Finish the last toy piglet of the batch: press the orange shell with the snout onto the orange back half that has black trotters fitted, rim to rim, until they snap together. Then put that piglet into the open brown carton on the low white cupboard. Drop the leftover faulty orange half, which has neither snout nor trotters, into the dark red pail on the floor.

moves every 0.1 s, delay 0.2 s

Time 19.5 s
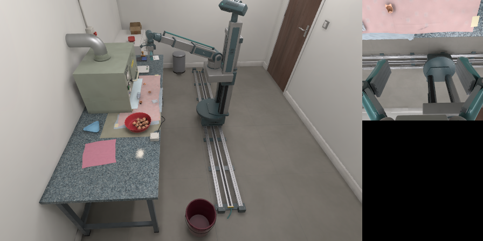C543 R421731728500600500494500600096e443684736

hold
B500505500
B500518500
B501535500
B501547500
B501549500
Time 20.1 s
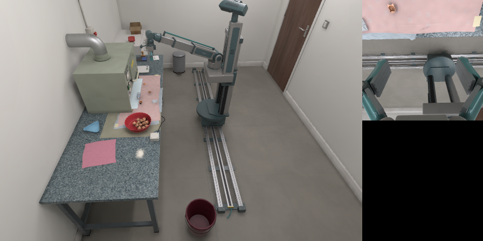C543 R421731725500600500494500600096e443684733

B501543500
B500529500
B500512500
hold
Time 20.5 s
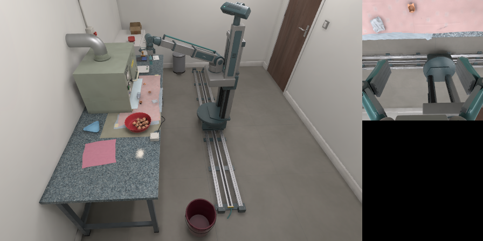C543 R422731704500600500494500600096e444684714

hold
hold
hold
hold
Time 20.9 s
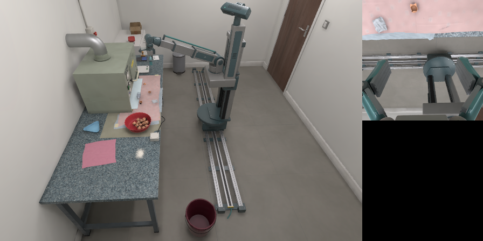C543 R422731704500600500494500600096e444684711

R496511505500508500460
R491522510499517501460
R484538518499528501460
R480547522499535502460
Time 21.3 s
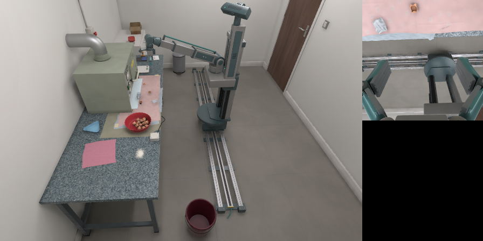C543 R422733704500600500497500600095e444685711

R478553525498540502460
R477555526498542502471
R476556527498543502500
R476557527498543502500
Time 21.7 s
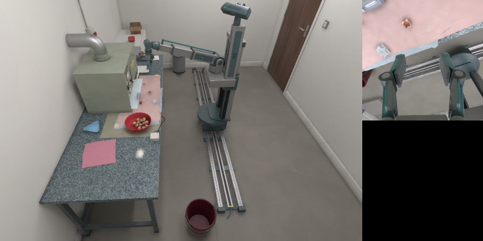C543 R415748711498600499536502593045e440697717

R476557527497543502500
R475558527497543502500
R474560528496543501500
R473563529496542501500
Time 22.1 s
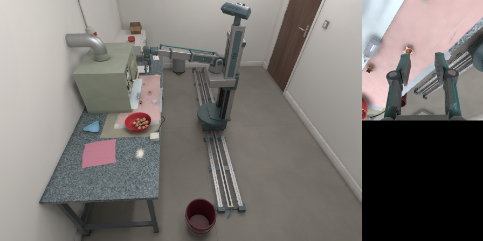C543 R407767720495600498575505566038e434713726

R472564530496539501500
R472562530497534501500
R475554525498524501500
R480543520
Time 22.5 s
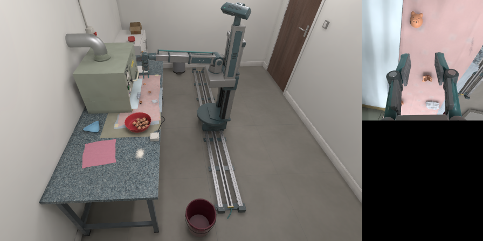C543 R398787729493600496597508525038e428731735

R488526512
R494513506500502500500
hold
hold
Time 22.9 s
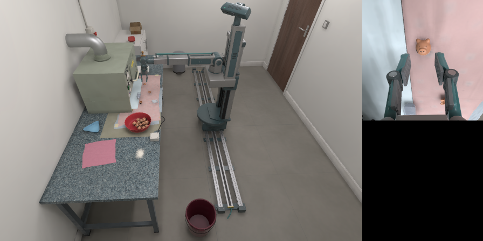C543 R392800736492600496599509509038e422744741

R500500500
hold
R500505500
R501514498499500499500
R501521498498500499500
R500524498
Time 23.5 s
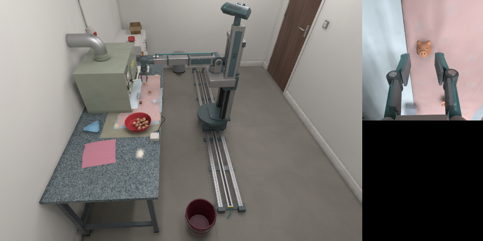C543 R392801736492600496599508508038e421745741

R500519500
R500512500
hold
hold
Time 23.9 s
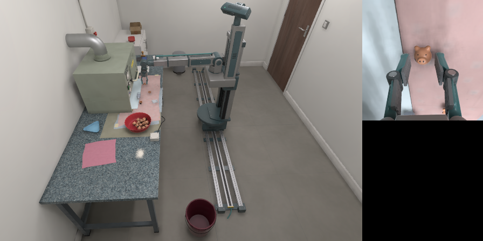C543 R392808735493600494599508508038e421751742

hold
R500500500500500500462
hold
hold
hold
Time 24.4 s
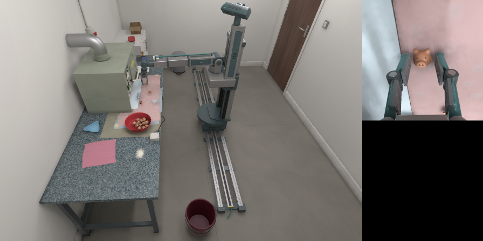C543 R392809735493600494599508508038e421753742

hold
hold
hold
hold
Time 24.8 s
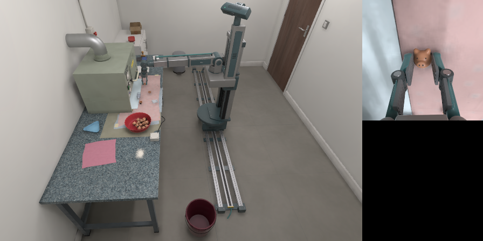C543 R392809735493600494599508508028e421753742

R500486499
R502472495501500500500
R509464481503500500500
R517466464507501500500
R524476447509501501500
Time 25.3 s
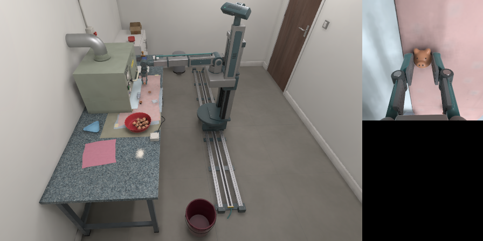C543 R392806735493600494599508508027e421750741

R528485437511502501500
R527492431512502501500
R524496429512502501500
R517499427512501501500
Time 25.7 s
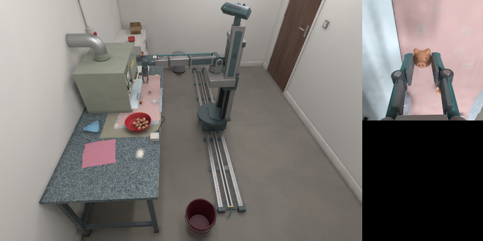C543 R399797721492600503599508508027e427742725

R510500426512501501500
R502501425512501501500
R495502424512502501500
R488503425512502501500
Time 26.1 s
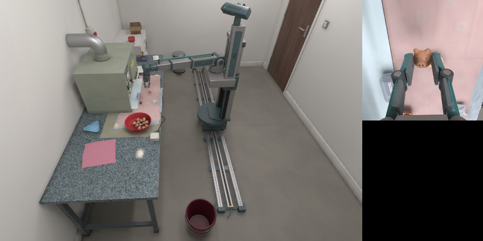C543 R405796697491598517599508507027e433742697

R483504426512502502500
R479505429511501502500
R478505433510501502500
R480505444509501501500
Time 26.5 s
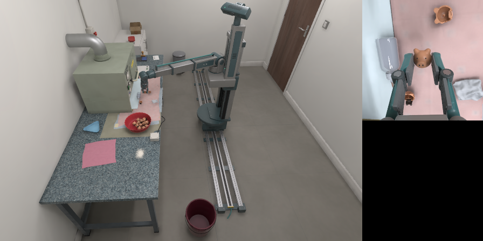C543 R402797673490595531599508506027e429744668

R484504457507501501500
R490502473
hold
hold
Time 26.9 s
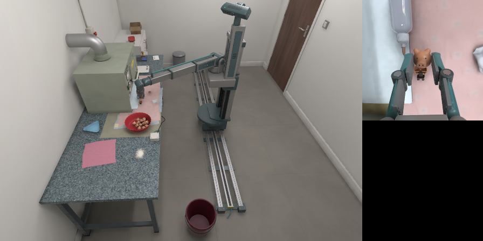C543 R395798653489590541599509506027e422747644

hold
hold
R501508495497500500500
R501515491495501500500
R501520491495501501500
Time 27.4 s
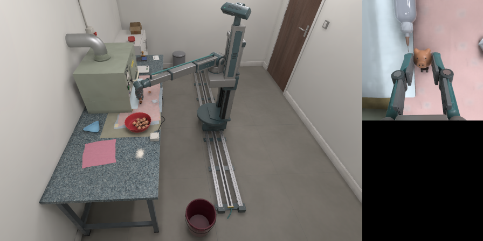C543 R394798650489590542599509506027e421748640

R500518495496501501500
R500512499
hold
hold
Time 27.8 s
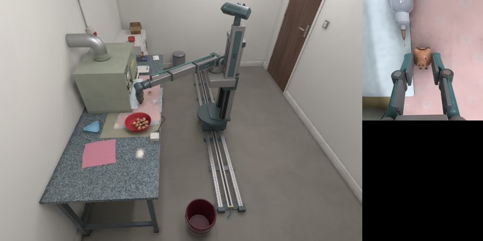C543 R394803647489592538599510504027e421751640

hold
hold
R500502500
R500503500
R500503500
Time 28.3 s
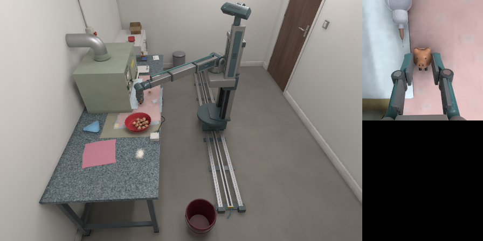C543 R394805648489592537599511504027e421753641

R500503501
R500502501499500500500
R500502501498500500500
R500501501496500500500
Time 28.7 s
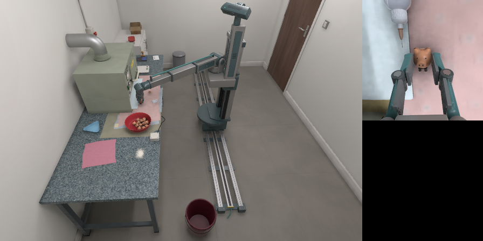C543 R394806648489592537599511504027e421753641

R500500502495500500500
R500501502493500499500
R500501503491500499500
R500501503491500500500
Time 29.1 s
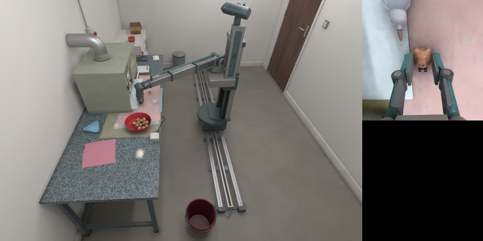C543 R394806648489594534599511503027e421753643

R500501503492500500500
R500501502494500500500
hold
hold
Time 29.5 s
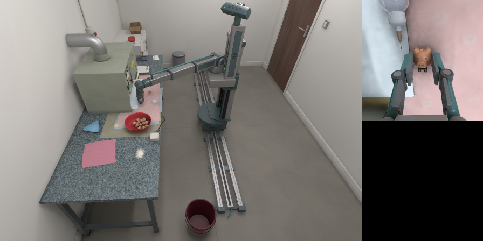C543 R394806649489596524599511502027e421752648

hold
R500503500
R500504500
R500505500
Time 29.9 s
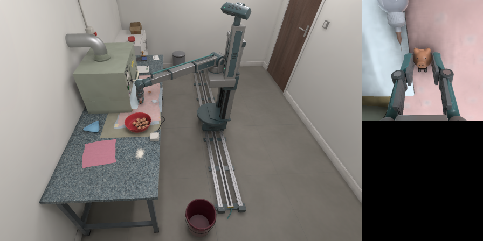C543 R394806649489597522599511502027e421751650

R500505500
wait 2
R500498500
R500489500
R503475502500497498500
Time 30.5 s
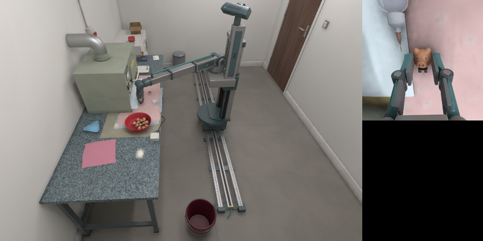C543 R394806649489597522599511502027e421752650

R506462505499492497500
R511459512497483494500
R515462519494474491500
R517466524493467490500
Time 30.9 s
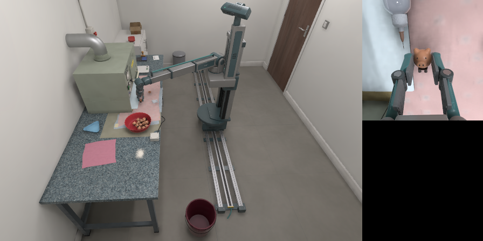C543 R395800650490597522599509505027e422746651

R518469525492464490500
R518472524491463491500
R517474523491465492500
R514478520492470494500
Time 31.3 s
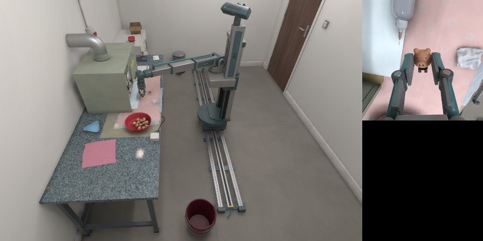C543 R400788656494599512593501536027e425734662

R511482515494477496500
R507489510496485498500
hold
hold
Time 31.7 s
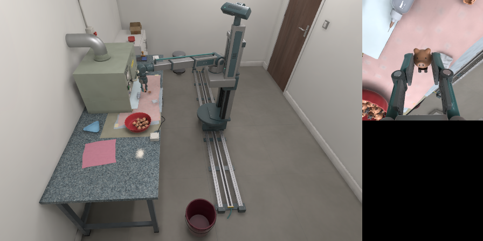C543 R405781663499600502575500567027e428727674

hold
hold
R508500500
R516500501
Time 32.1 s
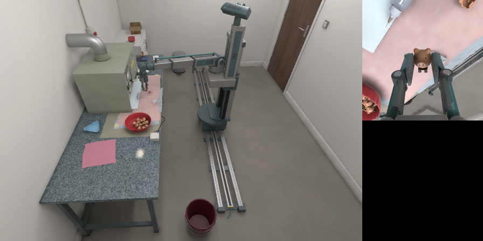C543 R406779664500600500570500572027e428726676

R521500501
R521500502
R514500501
hold
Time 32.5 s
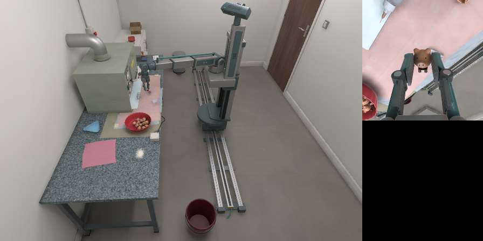C543 R411779665499600500570501572027e432726677

R503500500500500499500
hold
R500500500
hold
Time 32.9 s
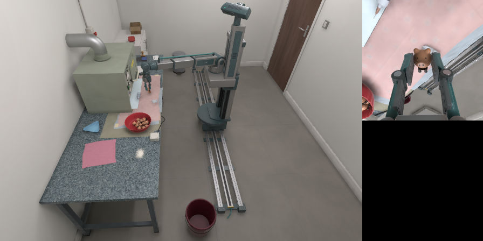C543 R414779665500600500570500571027e435726677

B500499500
B500496500
B500493500
B500489500
B499485500
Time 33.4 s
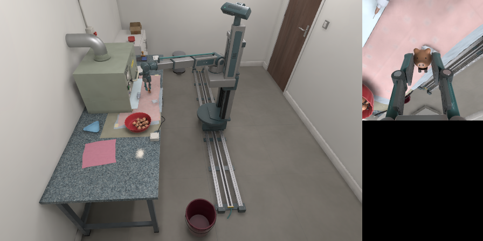C543 R413779665500600500570500571027e435726677

B499481500
B500477500
B500474500
B499470500
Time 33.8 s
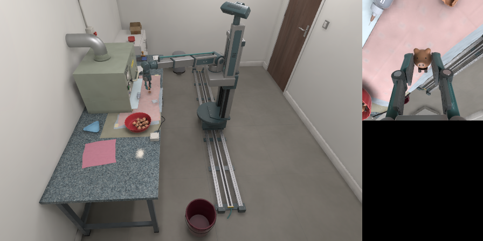C543 R413779671500600500570500571027e435726683

B499467500
B500463500
B500460500
B499456500
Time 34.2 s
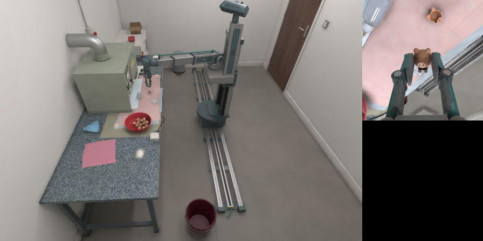C543 R413779683500600500570500571027e434726696

B499453500
B499450500
B499448500
B499445500
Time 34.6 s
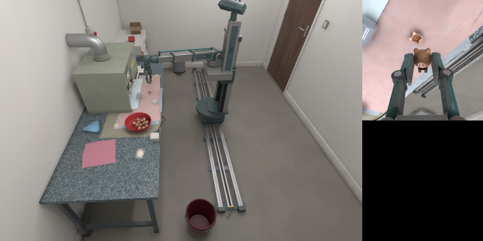C543 R412779701500600500570500571027e433726714

B499442500
B499439500
B499437500
B499435500
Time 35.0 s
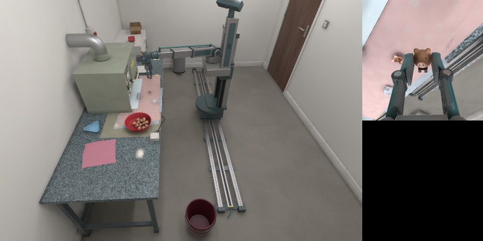C543 R411779724500600500570500571027e432726737

B499433500
B499430500
B498429500
B498427500
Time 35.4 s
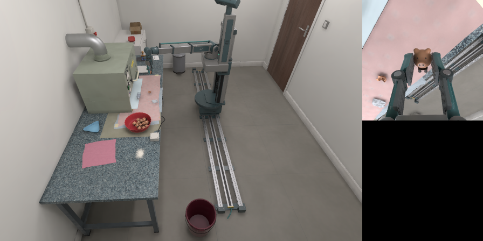C543 R409779752500600500570500571027e431726764

B499426500
B499425500
B499424500
B499423500
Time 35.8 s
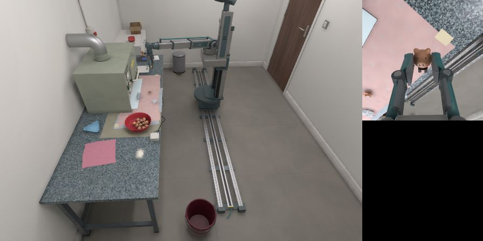C543 R408779782500600500570500572027e430726795

B498422500
B498421500
B499421500
B499421500
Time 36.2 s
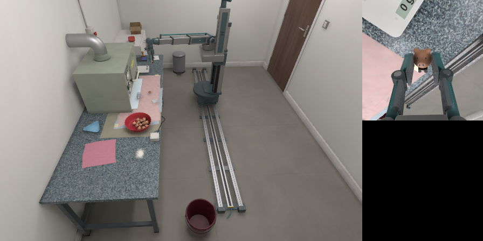C543 R406779815500600500570500571027e428726827

B499421500
B499422500
B498422500
B498423500
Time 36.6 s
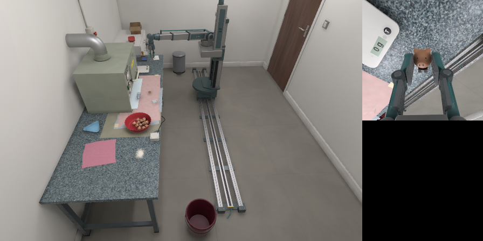C543 R405779848500600500570500571027e426726861

B499423501
B499425500
B499426500
B499427500
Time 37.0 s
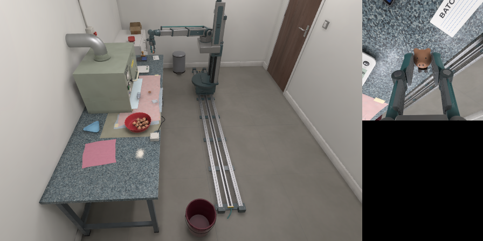C543 R403779881500600500570500572027e425726893

B498428500
B498430500
B499432500
B499435500
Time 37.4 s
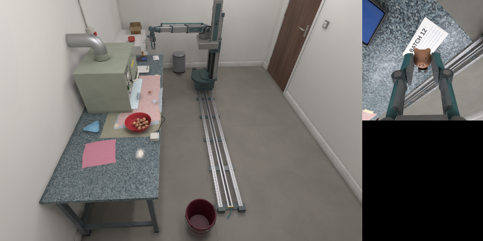C543 R402779912500600500570500572027e423726924

B499437500
B499439500
B499441500
B499444500
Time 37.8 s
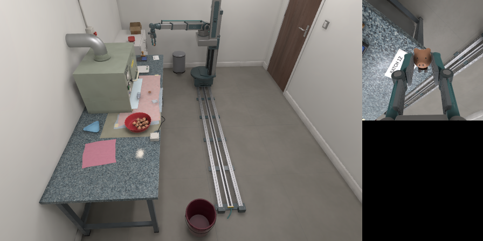C543 R401779940500600500570500572027e422726952

B499447500
B499450500
B499453500
B499456500
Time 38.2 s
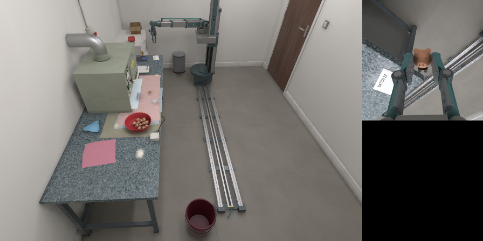C543 R399779964500600500570500572027e421726976

B500459500
B500463500
B499466500
B499470500
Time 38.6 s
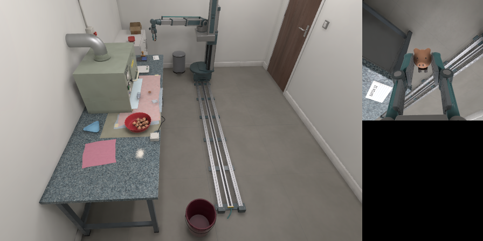C543 R399779983500600500570500572027e420726995

B500473500
B500477500
B499481500
B499485500
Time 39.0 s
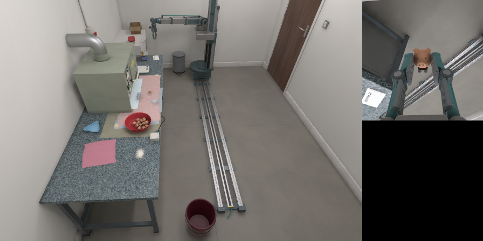C543 R398779996500600500570500572027e419726999

B500488500
B500492500
B500496500
hold
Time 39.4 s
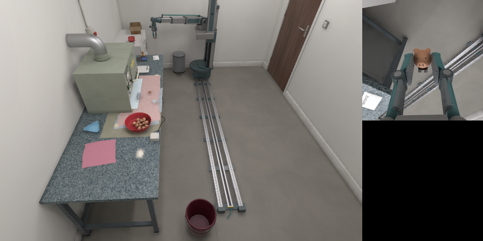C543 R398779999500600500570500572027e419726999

hold
hold
hold
hold
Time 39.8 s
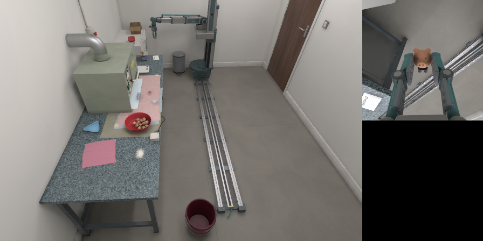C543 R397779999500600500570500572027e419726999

R491493510500501501500
R480486522500503501500
R467477536500505502500
R459471546500507503500
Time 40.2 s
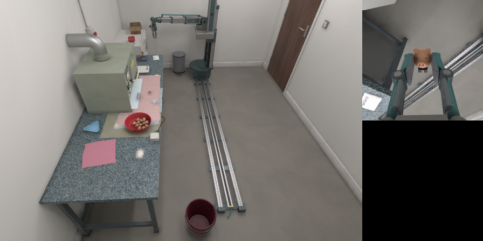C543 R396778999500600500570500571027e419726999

R453469552500507503500
R450468555500508504500
R448469557500508504500
R448471558500508504500
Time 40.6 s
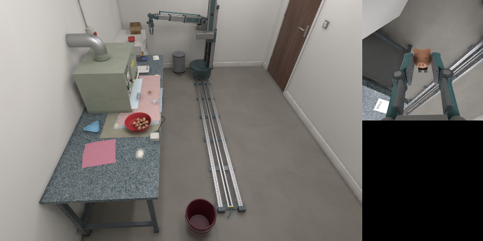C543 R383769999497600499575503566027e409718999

R448473558500508504500
R447476559499508504500
R447479559499508504500
R446481560500508504500
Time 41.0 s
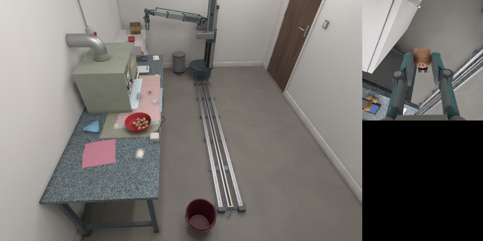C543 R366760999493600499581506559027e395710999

R446482560500509504500
R446484560500509504500
R446486560499509504500
R445489561499508504500
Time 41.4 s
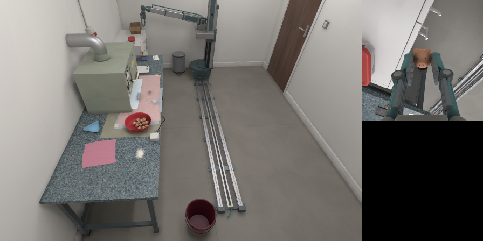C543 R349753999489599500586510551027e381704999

R445491561500508504500
R445494561500508504500
R446495560500508504500
R449496557499508504500
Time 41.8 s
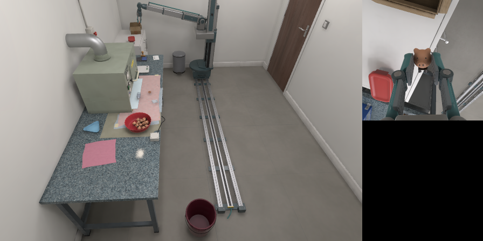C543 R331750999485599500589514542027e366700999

R456497549499507504500
R466498538500506503500
R479499524500504502500
hold
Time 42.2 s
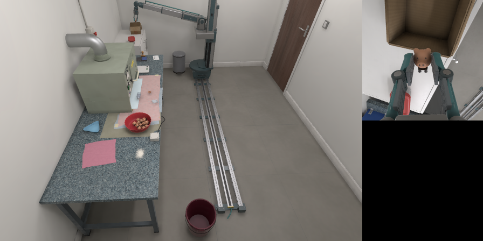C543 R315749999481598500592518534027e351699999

hold
hold
R500500500
hold
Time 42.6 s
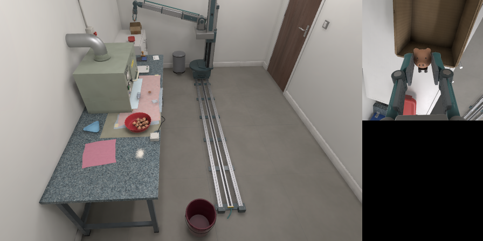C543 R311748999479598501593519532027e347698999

R499504506
R497510518
R494521532
R492532543
R492543542
R494551535
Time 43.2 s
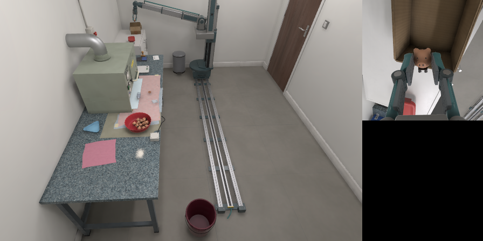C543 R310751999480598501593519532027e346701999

R496556522
R498558511
R499555505
R500551501
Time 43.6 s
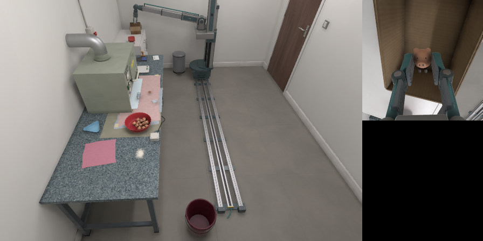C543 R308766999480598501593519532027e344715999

R501543500
R501533500
R500526500
R500521500
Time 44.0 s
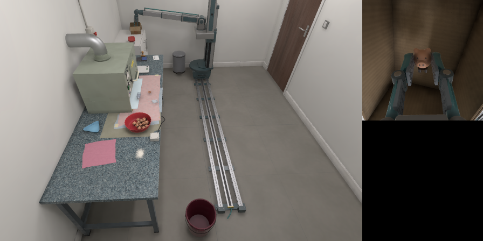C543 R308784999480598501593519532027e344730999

R500516500
R500510500
hold
hold
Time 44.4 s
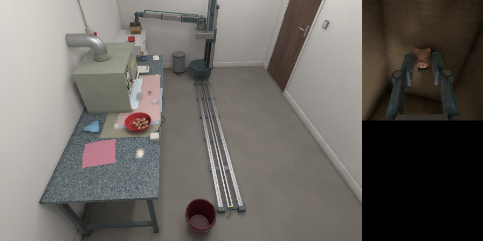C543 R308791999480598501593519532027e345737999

hold
R500500500500500500516
hold
hold
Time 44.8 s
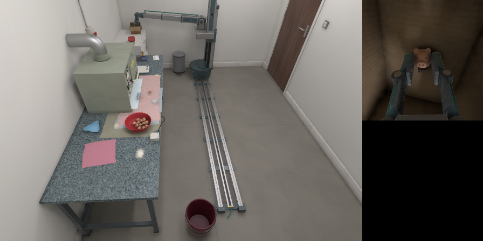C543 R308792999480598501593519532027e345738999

hold
hold
hold
hold
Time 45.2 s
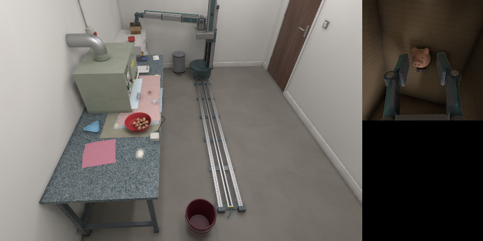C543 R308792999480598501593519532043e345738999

R500486500
R500470500
R500452500
R500443500
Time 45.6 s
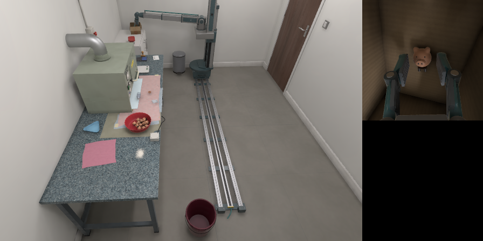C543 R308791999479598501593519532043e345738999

R500438500
R502437500500499500500
R509437501501497499500
R520442503501493498500
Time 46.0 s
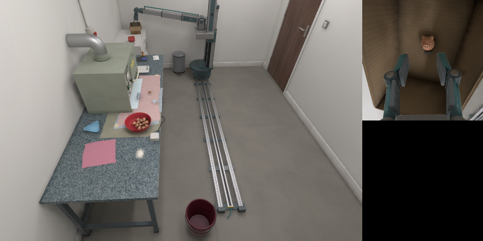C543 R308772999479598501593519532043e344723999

R540458507502487497500
R558475510503481495500
R571490513504476494500
R577496513504474494500
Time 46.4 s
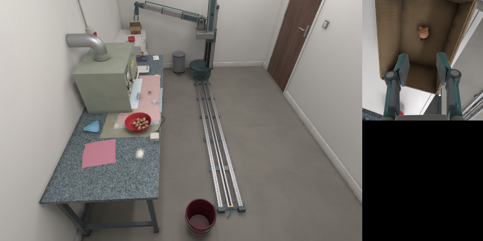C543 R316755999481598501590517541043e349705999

R579500514503474493500
R579501514503473493500
R578503515502473493500
R578506514502472493500
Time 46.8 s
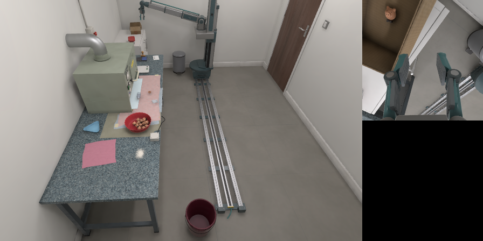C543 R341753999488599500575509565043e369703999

R577511515502471494500
R575517516502469494500
R572526517501468495500
R568534517501467495500
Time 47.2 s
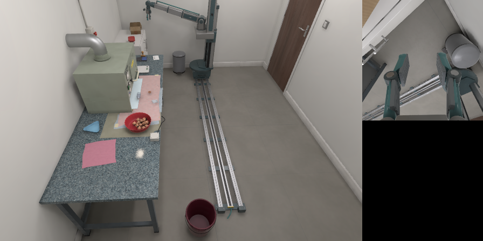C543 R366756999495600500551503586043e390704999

R560543516500467497500
R550548515500469498500
R537546513500474499500
R526539510500480499500
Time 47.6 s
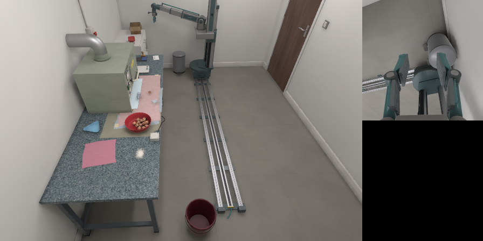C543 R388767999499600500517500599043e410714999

R515525507500487499500
hold
R502504501
hold
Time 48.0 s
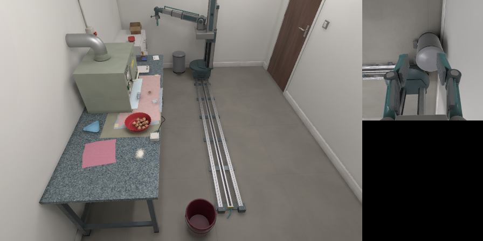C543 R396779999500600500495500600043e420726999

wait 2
B500503500
B500507500
B500513500
B500518500
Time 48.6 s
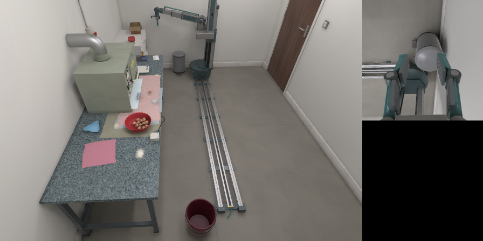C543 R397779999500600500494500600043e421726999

B501524500
B501529500
B500534500
B500538500
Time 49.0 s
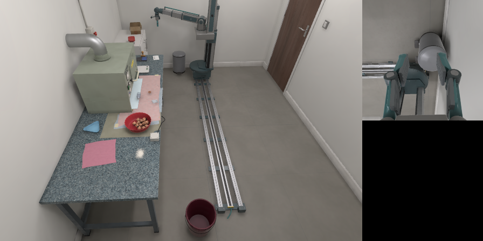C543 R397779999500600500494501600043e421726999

B501543500
B501547500
B501552500
B501556500
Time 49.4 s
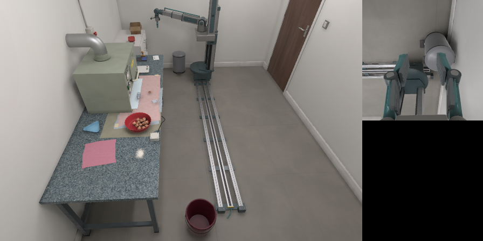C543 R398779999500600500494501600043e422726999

B501559500
B501562500
B501565499
B502568499
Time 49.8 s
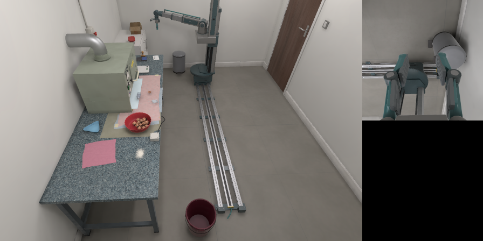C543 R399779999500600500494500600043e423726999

B502571500
B501573500
B501574500
B501575500
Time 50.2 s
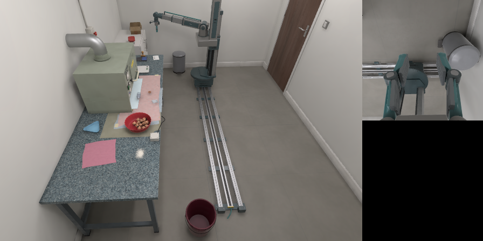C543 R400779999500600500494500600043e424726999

B501576500
B501577500
B501577500
B502577500
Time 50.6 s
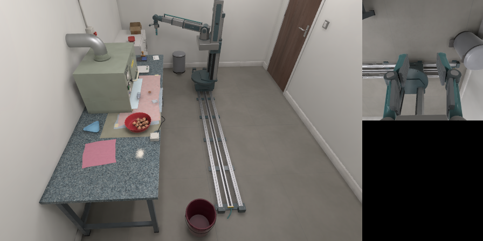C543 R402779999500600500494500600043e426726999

B502576500
B501575499
B501574499
B501572500
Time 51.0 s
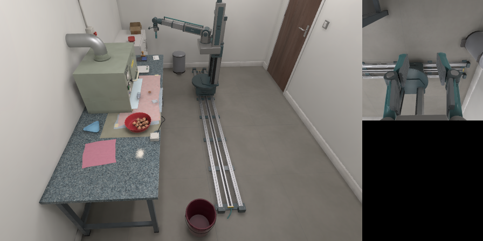C543 R403779998500600500494500600043e427726993

B501570500
B501568500
B501565500
B501562500
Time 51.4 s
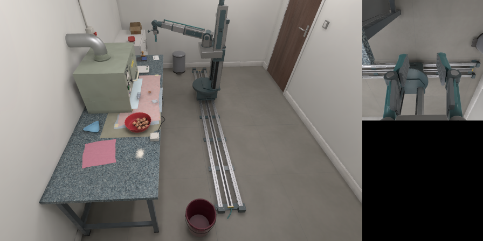C543 R405779968500600500494500600043e429726963

B501558500
B501554500
B501550500
B500546500
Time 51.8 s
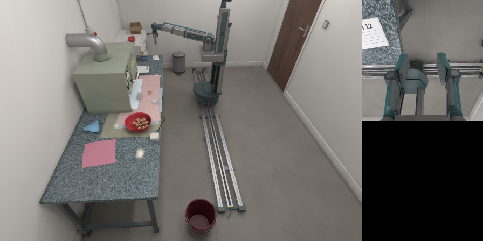C543 R406779941500600500494500600043e430726937

B500542500
B501538500
B501533500
B500527500
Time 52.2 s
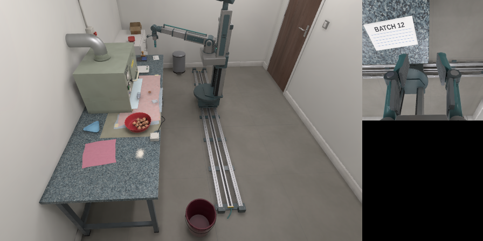C543 R407779921500600500494500600043e431726917

B500522500
B501517500
B500512500
hold
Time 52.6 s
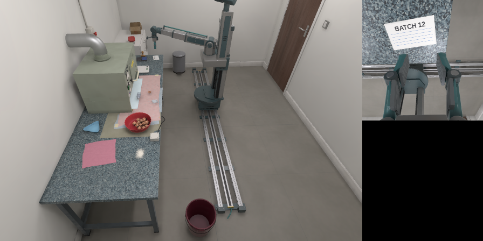C543 R408779909500600500494500600043e432726905

B500503500
B501504500
B501510500
B500516500
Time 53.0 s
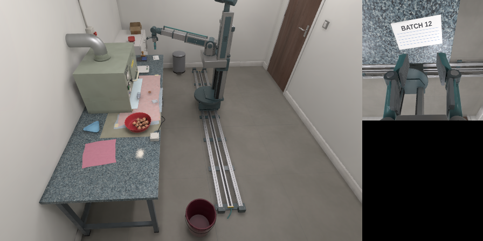C543 R408779906500600500494500600043e432726901

B500522500
B500527500
B500531500
B501536499
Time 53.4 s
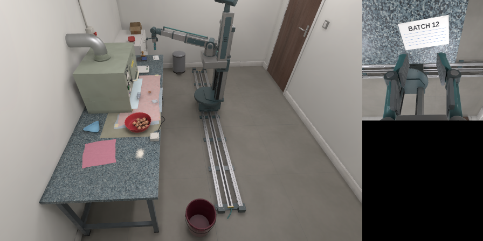C543 R408779900500600500494500600043e432726896

B501541499
B501546500
B501550500
B500553500
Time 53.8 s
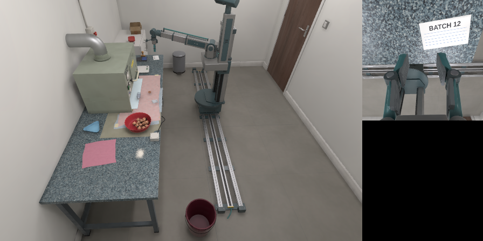C543 R408780886500600500494501600043e433726881

B500557500
B501561500
B501564500
B501567500
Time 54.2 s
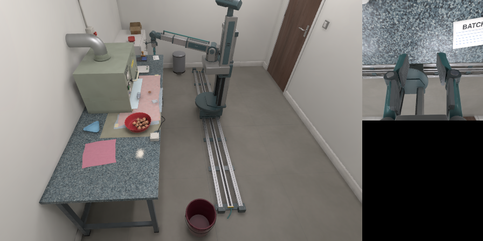C543 R410779864500600500494500600043e434726859

B501570500
B501572500
B501574500
B501575500
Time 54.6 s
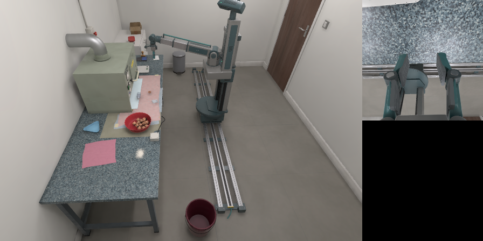C543 R411779836500600500494500600043e435726831

B501576500
B501576500
B501577500
B501577500
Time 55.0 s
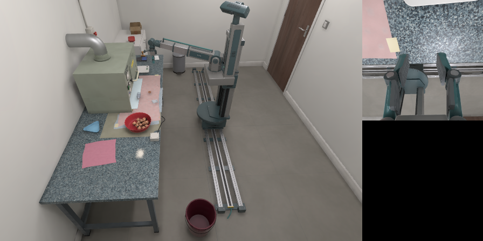C543 R413779804500600500494500600043e437726799

B501577500
B501576500
B501574500
B501572500
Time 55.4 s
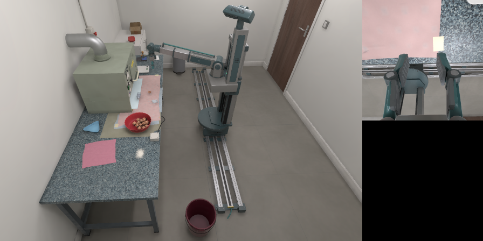C543 R414779771500600500494500600043e438726767

B501571500
B501569500
B501566500
B501562500
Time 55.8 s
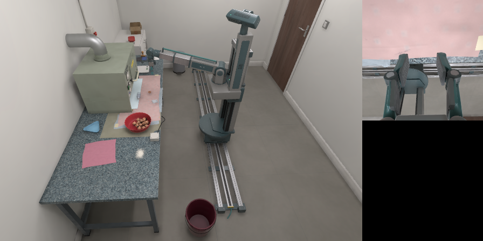C543 R416779741500600500494500600043e440726736

B501559499
B501556499
B501552500
B500548500
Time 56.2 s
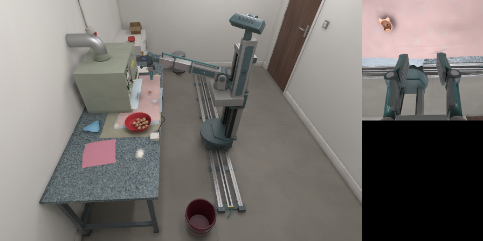C543 R417779714500600500494500600043e441726709

B500544500
B501539500
B501534500
B500529500
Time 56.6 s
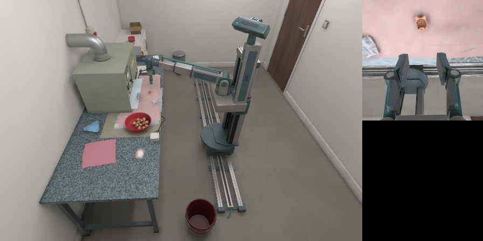C543 R418779693500600500494500600043e442726689

B500524500
B500518500
B500513500
B500508500
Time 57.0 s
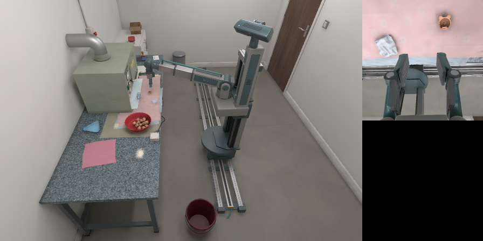C543 R419779681500600500494500600043e442726676

hold
hold
hold
hold
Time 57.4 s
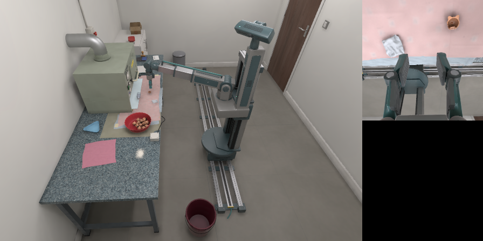C543 R419779677500600500494500600043e443726672

R497508507500500500504
R494518515
R489530524
R486537530
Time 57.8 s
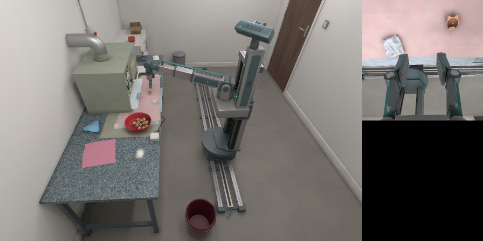C543 R419780677500600500494500600043e443727673

R485541533
R485541533
R487535529
R490527523501500501500
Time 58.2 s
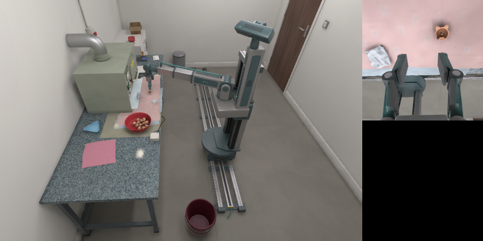C543 R415791686501600499494501600047e438736680

R494517514
hold
hold
R500500500500500500500
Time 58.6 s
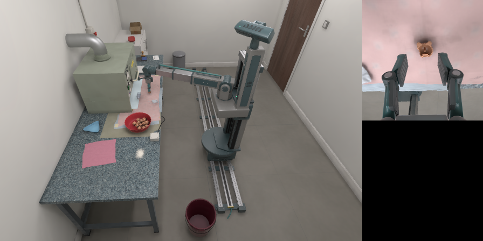C543 R411801694500600500494500600047e435745687

R500500500
hold
R500505500
R499513499
R499520499
R499523499
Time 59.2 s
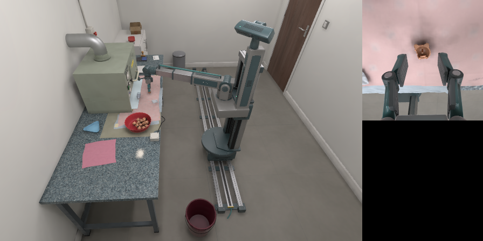C543 R411801695500600500494500600047e435745688

R500519500
hold
hold
hold
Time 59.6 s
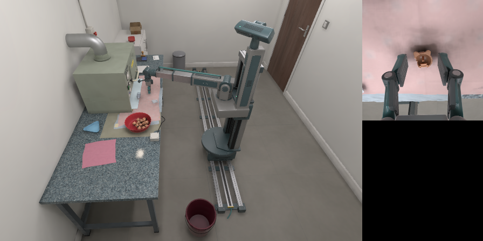C543 R411808694500600500494500600047e435751688

hold
R500500500500500500474
hold
hold
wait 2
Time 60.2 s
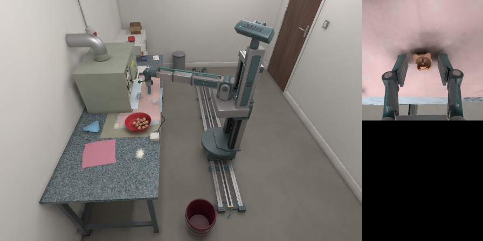C543 R411809695500600500494500600047e435752688

hold
hold
hold
hold
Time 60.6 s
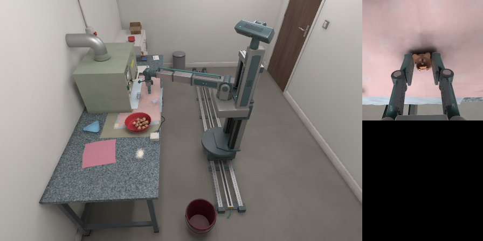C543 R411809695500600500494500600028e435752688

R500500500500500500490
hold
hold
hold
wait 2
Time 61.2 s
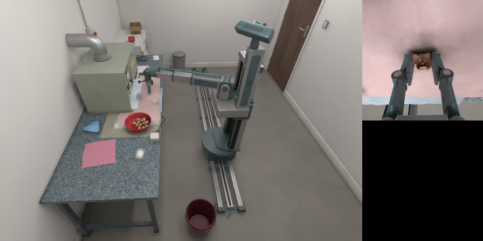C543 R411809695500600500494500600027e435752688

R502485500
R504468499
R507447497
R510437491500499500500
R514441473500498500500
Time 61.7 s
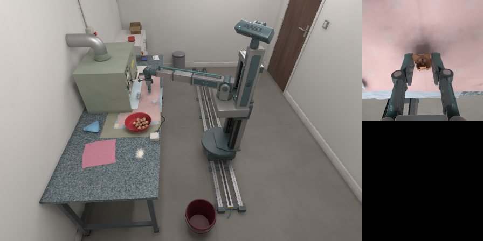C543 R411803694500600500494500600027e435749687

R518454453500497500500
R520474435500496500500
R521490426500496500500
R521500422500496499500
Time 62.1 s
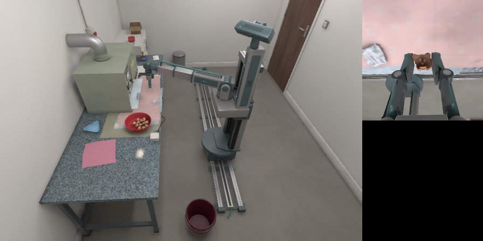C543 R416785685499600500492500600027e439733681

R521503421499496499500
R521503421499495500500
R521503421499495500500
R521503421500495500500
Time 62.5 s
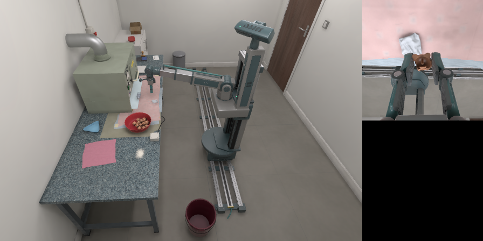C543 R422785660500600501487499599027e446731660

R520504421500495500500
R520504421499495500500
R521504421499496500500
R521503421499496500500
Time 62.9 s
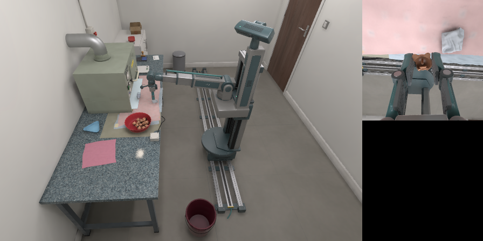C543 R429786634500600501482499598027e453732637

R521503420499496500500
R520503421499495500500
R520504421500495500500
R521504421500495500500
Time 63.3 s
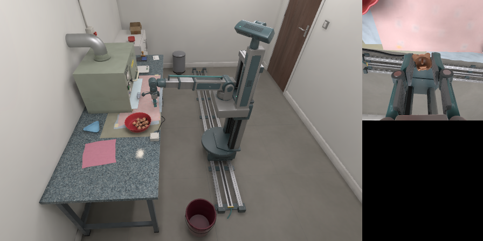C543 R436787608500600500477499597027e459733615

R521504421500495500500
R521503421499495499500
R521503421499495499500
R521504421499496499500
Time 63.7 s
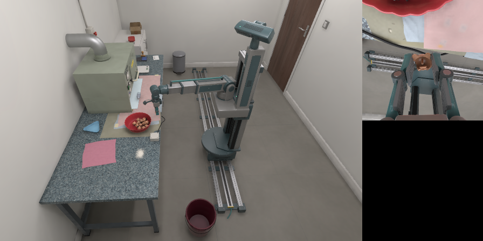C543 R442788582499600501472499596027e465734593

R521505421499496500500
R522508421499496500500
R523512423499496500500
R526517424500496500500
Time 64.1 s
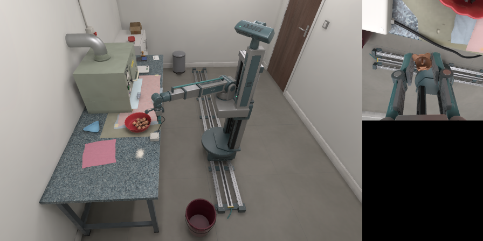C543 R449789556500600500467500594027e470735571

R527522427500496500500
R529528429
R530533433499497500500
R532539436
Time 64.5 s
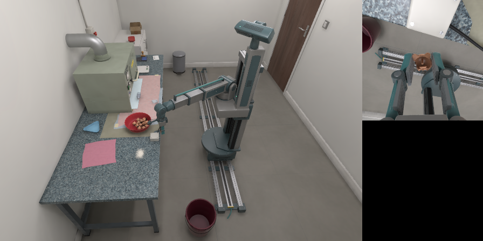C543 R457795531500600501463499593027e476739549

R533544440499498500500
R534549444
R535553449
R535557453
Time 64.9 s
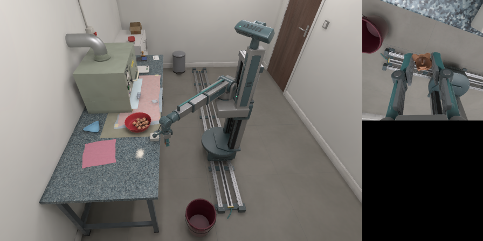C543 R467808510500600500460499592027e484749530

R535559456
R535560458
R536560458
R536560459
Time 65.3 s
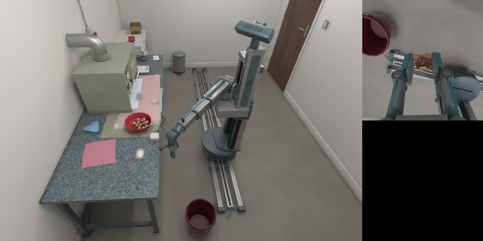C543 R479826495500600500460500592027e493765515

R536561459
R535561459
R535561459
R535561459
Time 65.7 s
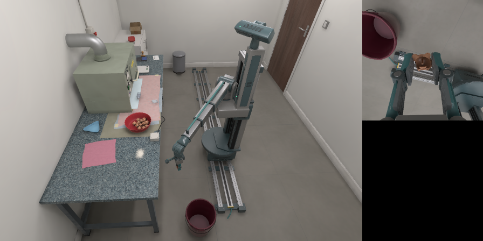C543 R490846481500600500460500592027e503782503

R535561459
R536561459
R534557461
R525541472
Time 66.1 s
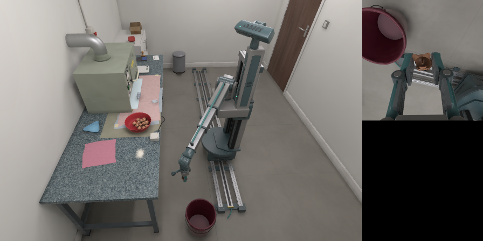C543 R502866467500600500460500592027e512800490

R513523485
hold
R501501499
hold
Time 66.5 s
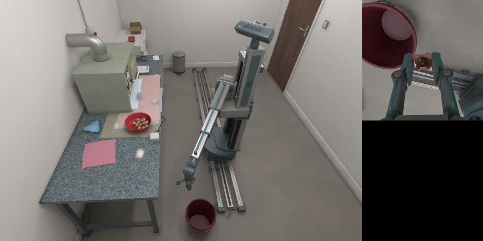C543 R509879459500600500460500592027e520814480

hold
R511519487
R522539474
R532556462
R535561459
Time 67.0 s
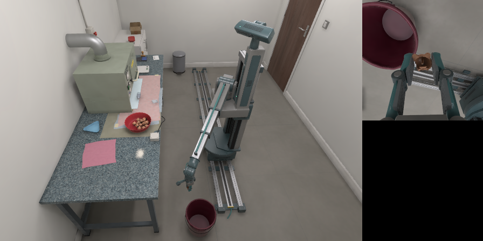C543 R511882457500600500460500592027e520815479

R536561458500499500500
R535561459
R534560460
R533557462
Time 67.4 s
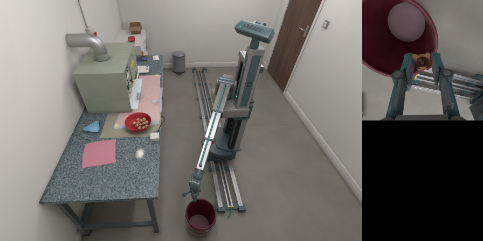C543 R522901443499600500460500592027e529832467

R528548468
R523538474
R514523484
hold
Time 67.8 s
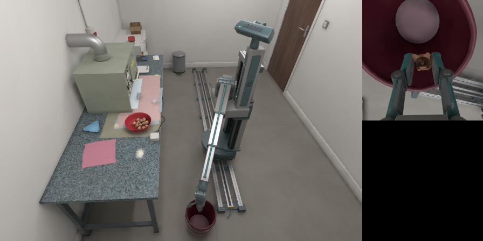C543 R532919431499600500459499591027e538850454

hold
hold
hold
R500500500500500500522
hold
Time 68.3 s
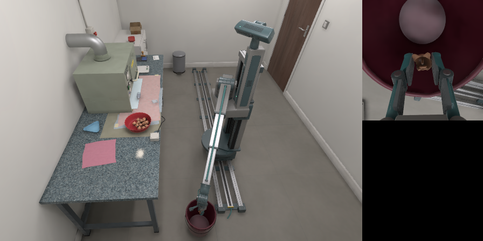C543 R535924429500600500459500591027e541855450

hold
hold
hold
hold
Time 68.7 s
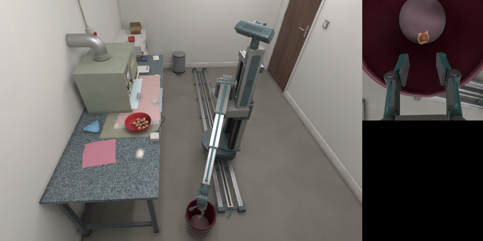C543 R535924429500600500459500591049e541855450

hold
hold
R500485500
R500469502
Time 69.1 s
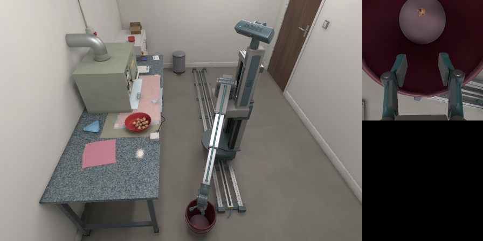C543 R535924429500600500459500591049e541855450

R503450509
R506440519
R510437530
R513442538
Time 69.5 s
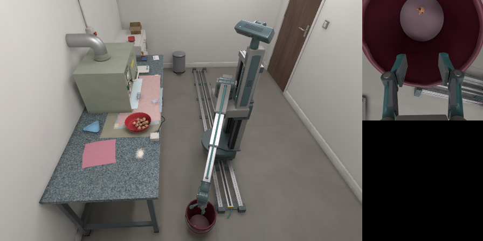C543 R535914430500600500459500591049e541848451

R513453538
R511465532
R507479520
R504489510
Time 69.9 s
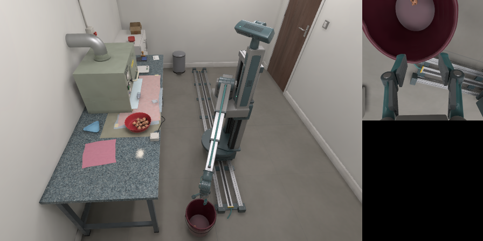C543 R539895441500600500459500591049e545830462

hold
hold
hold
hold
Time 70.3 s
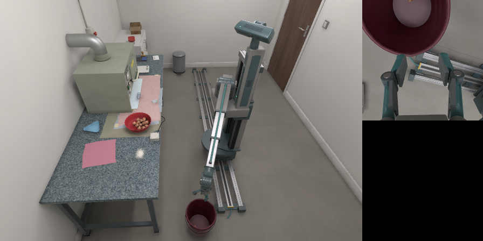C543 R541891445500600500459500591049e547825467

hold
hold
hold
hold
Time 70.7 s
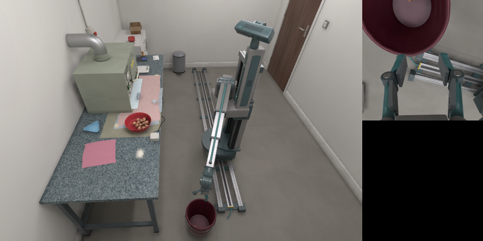C543 R541891445500600500459500591049e547825467

hold
hold
hold
hold
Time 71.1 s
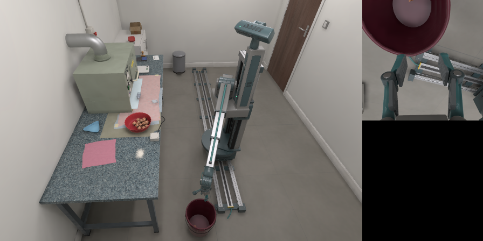C543 R541891445500600500459500591049e547825467

done
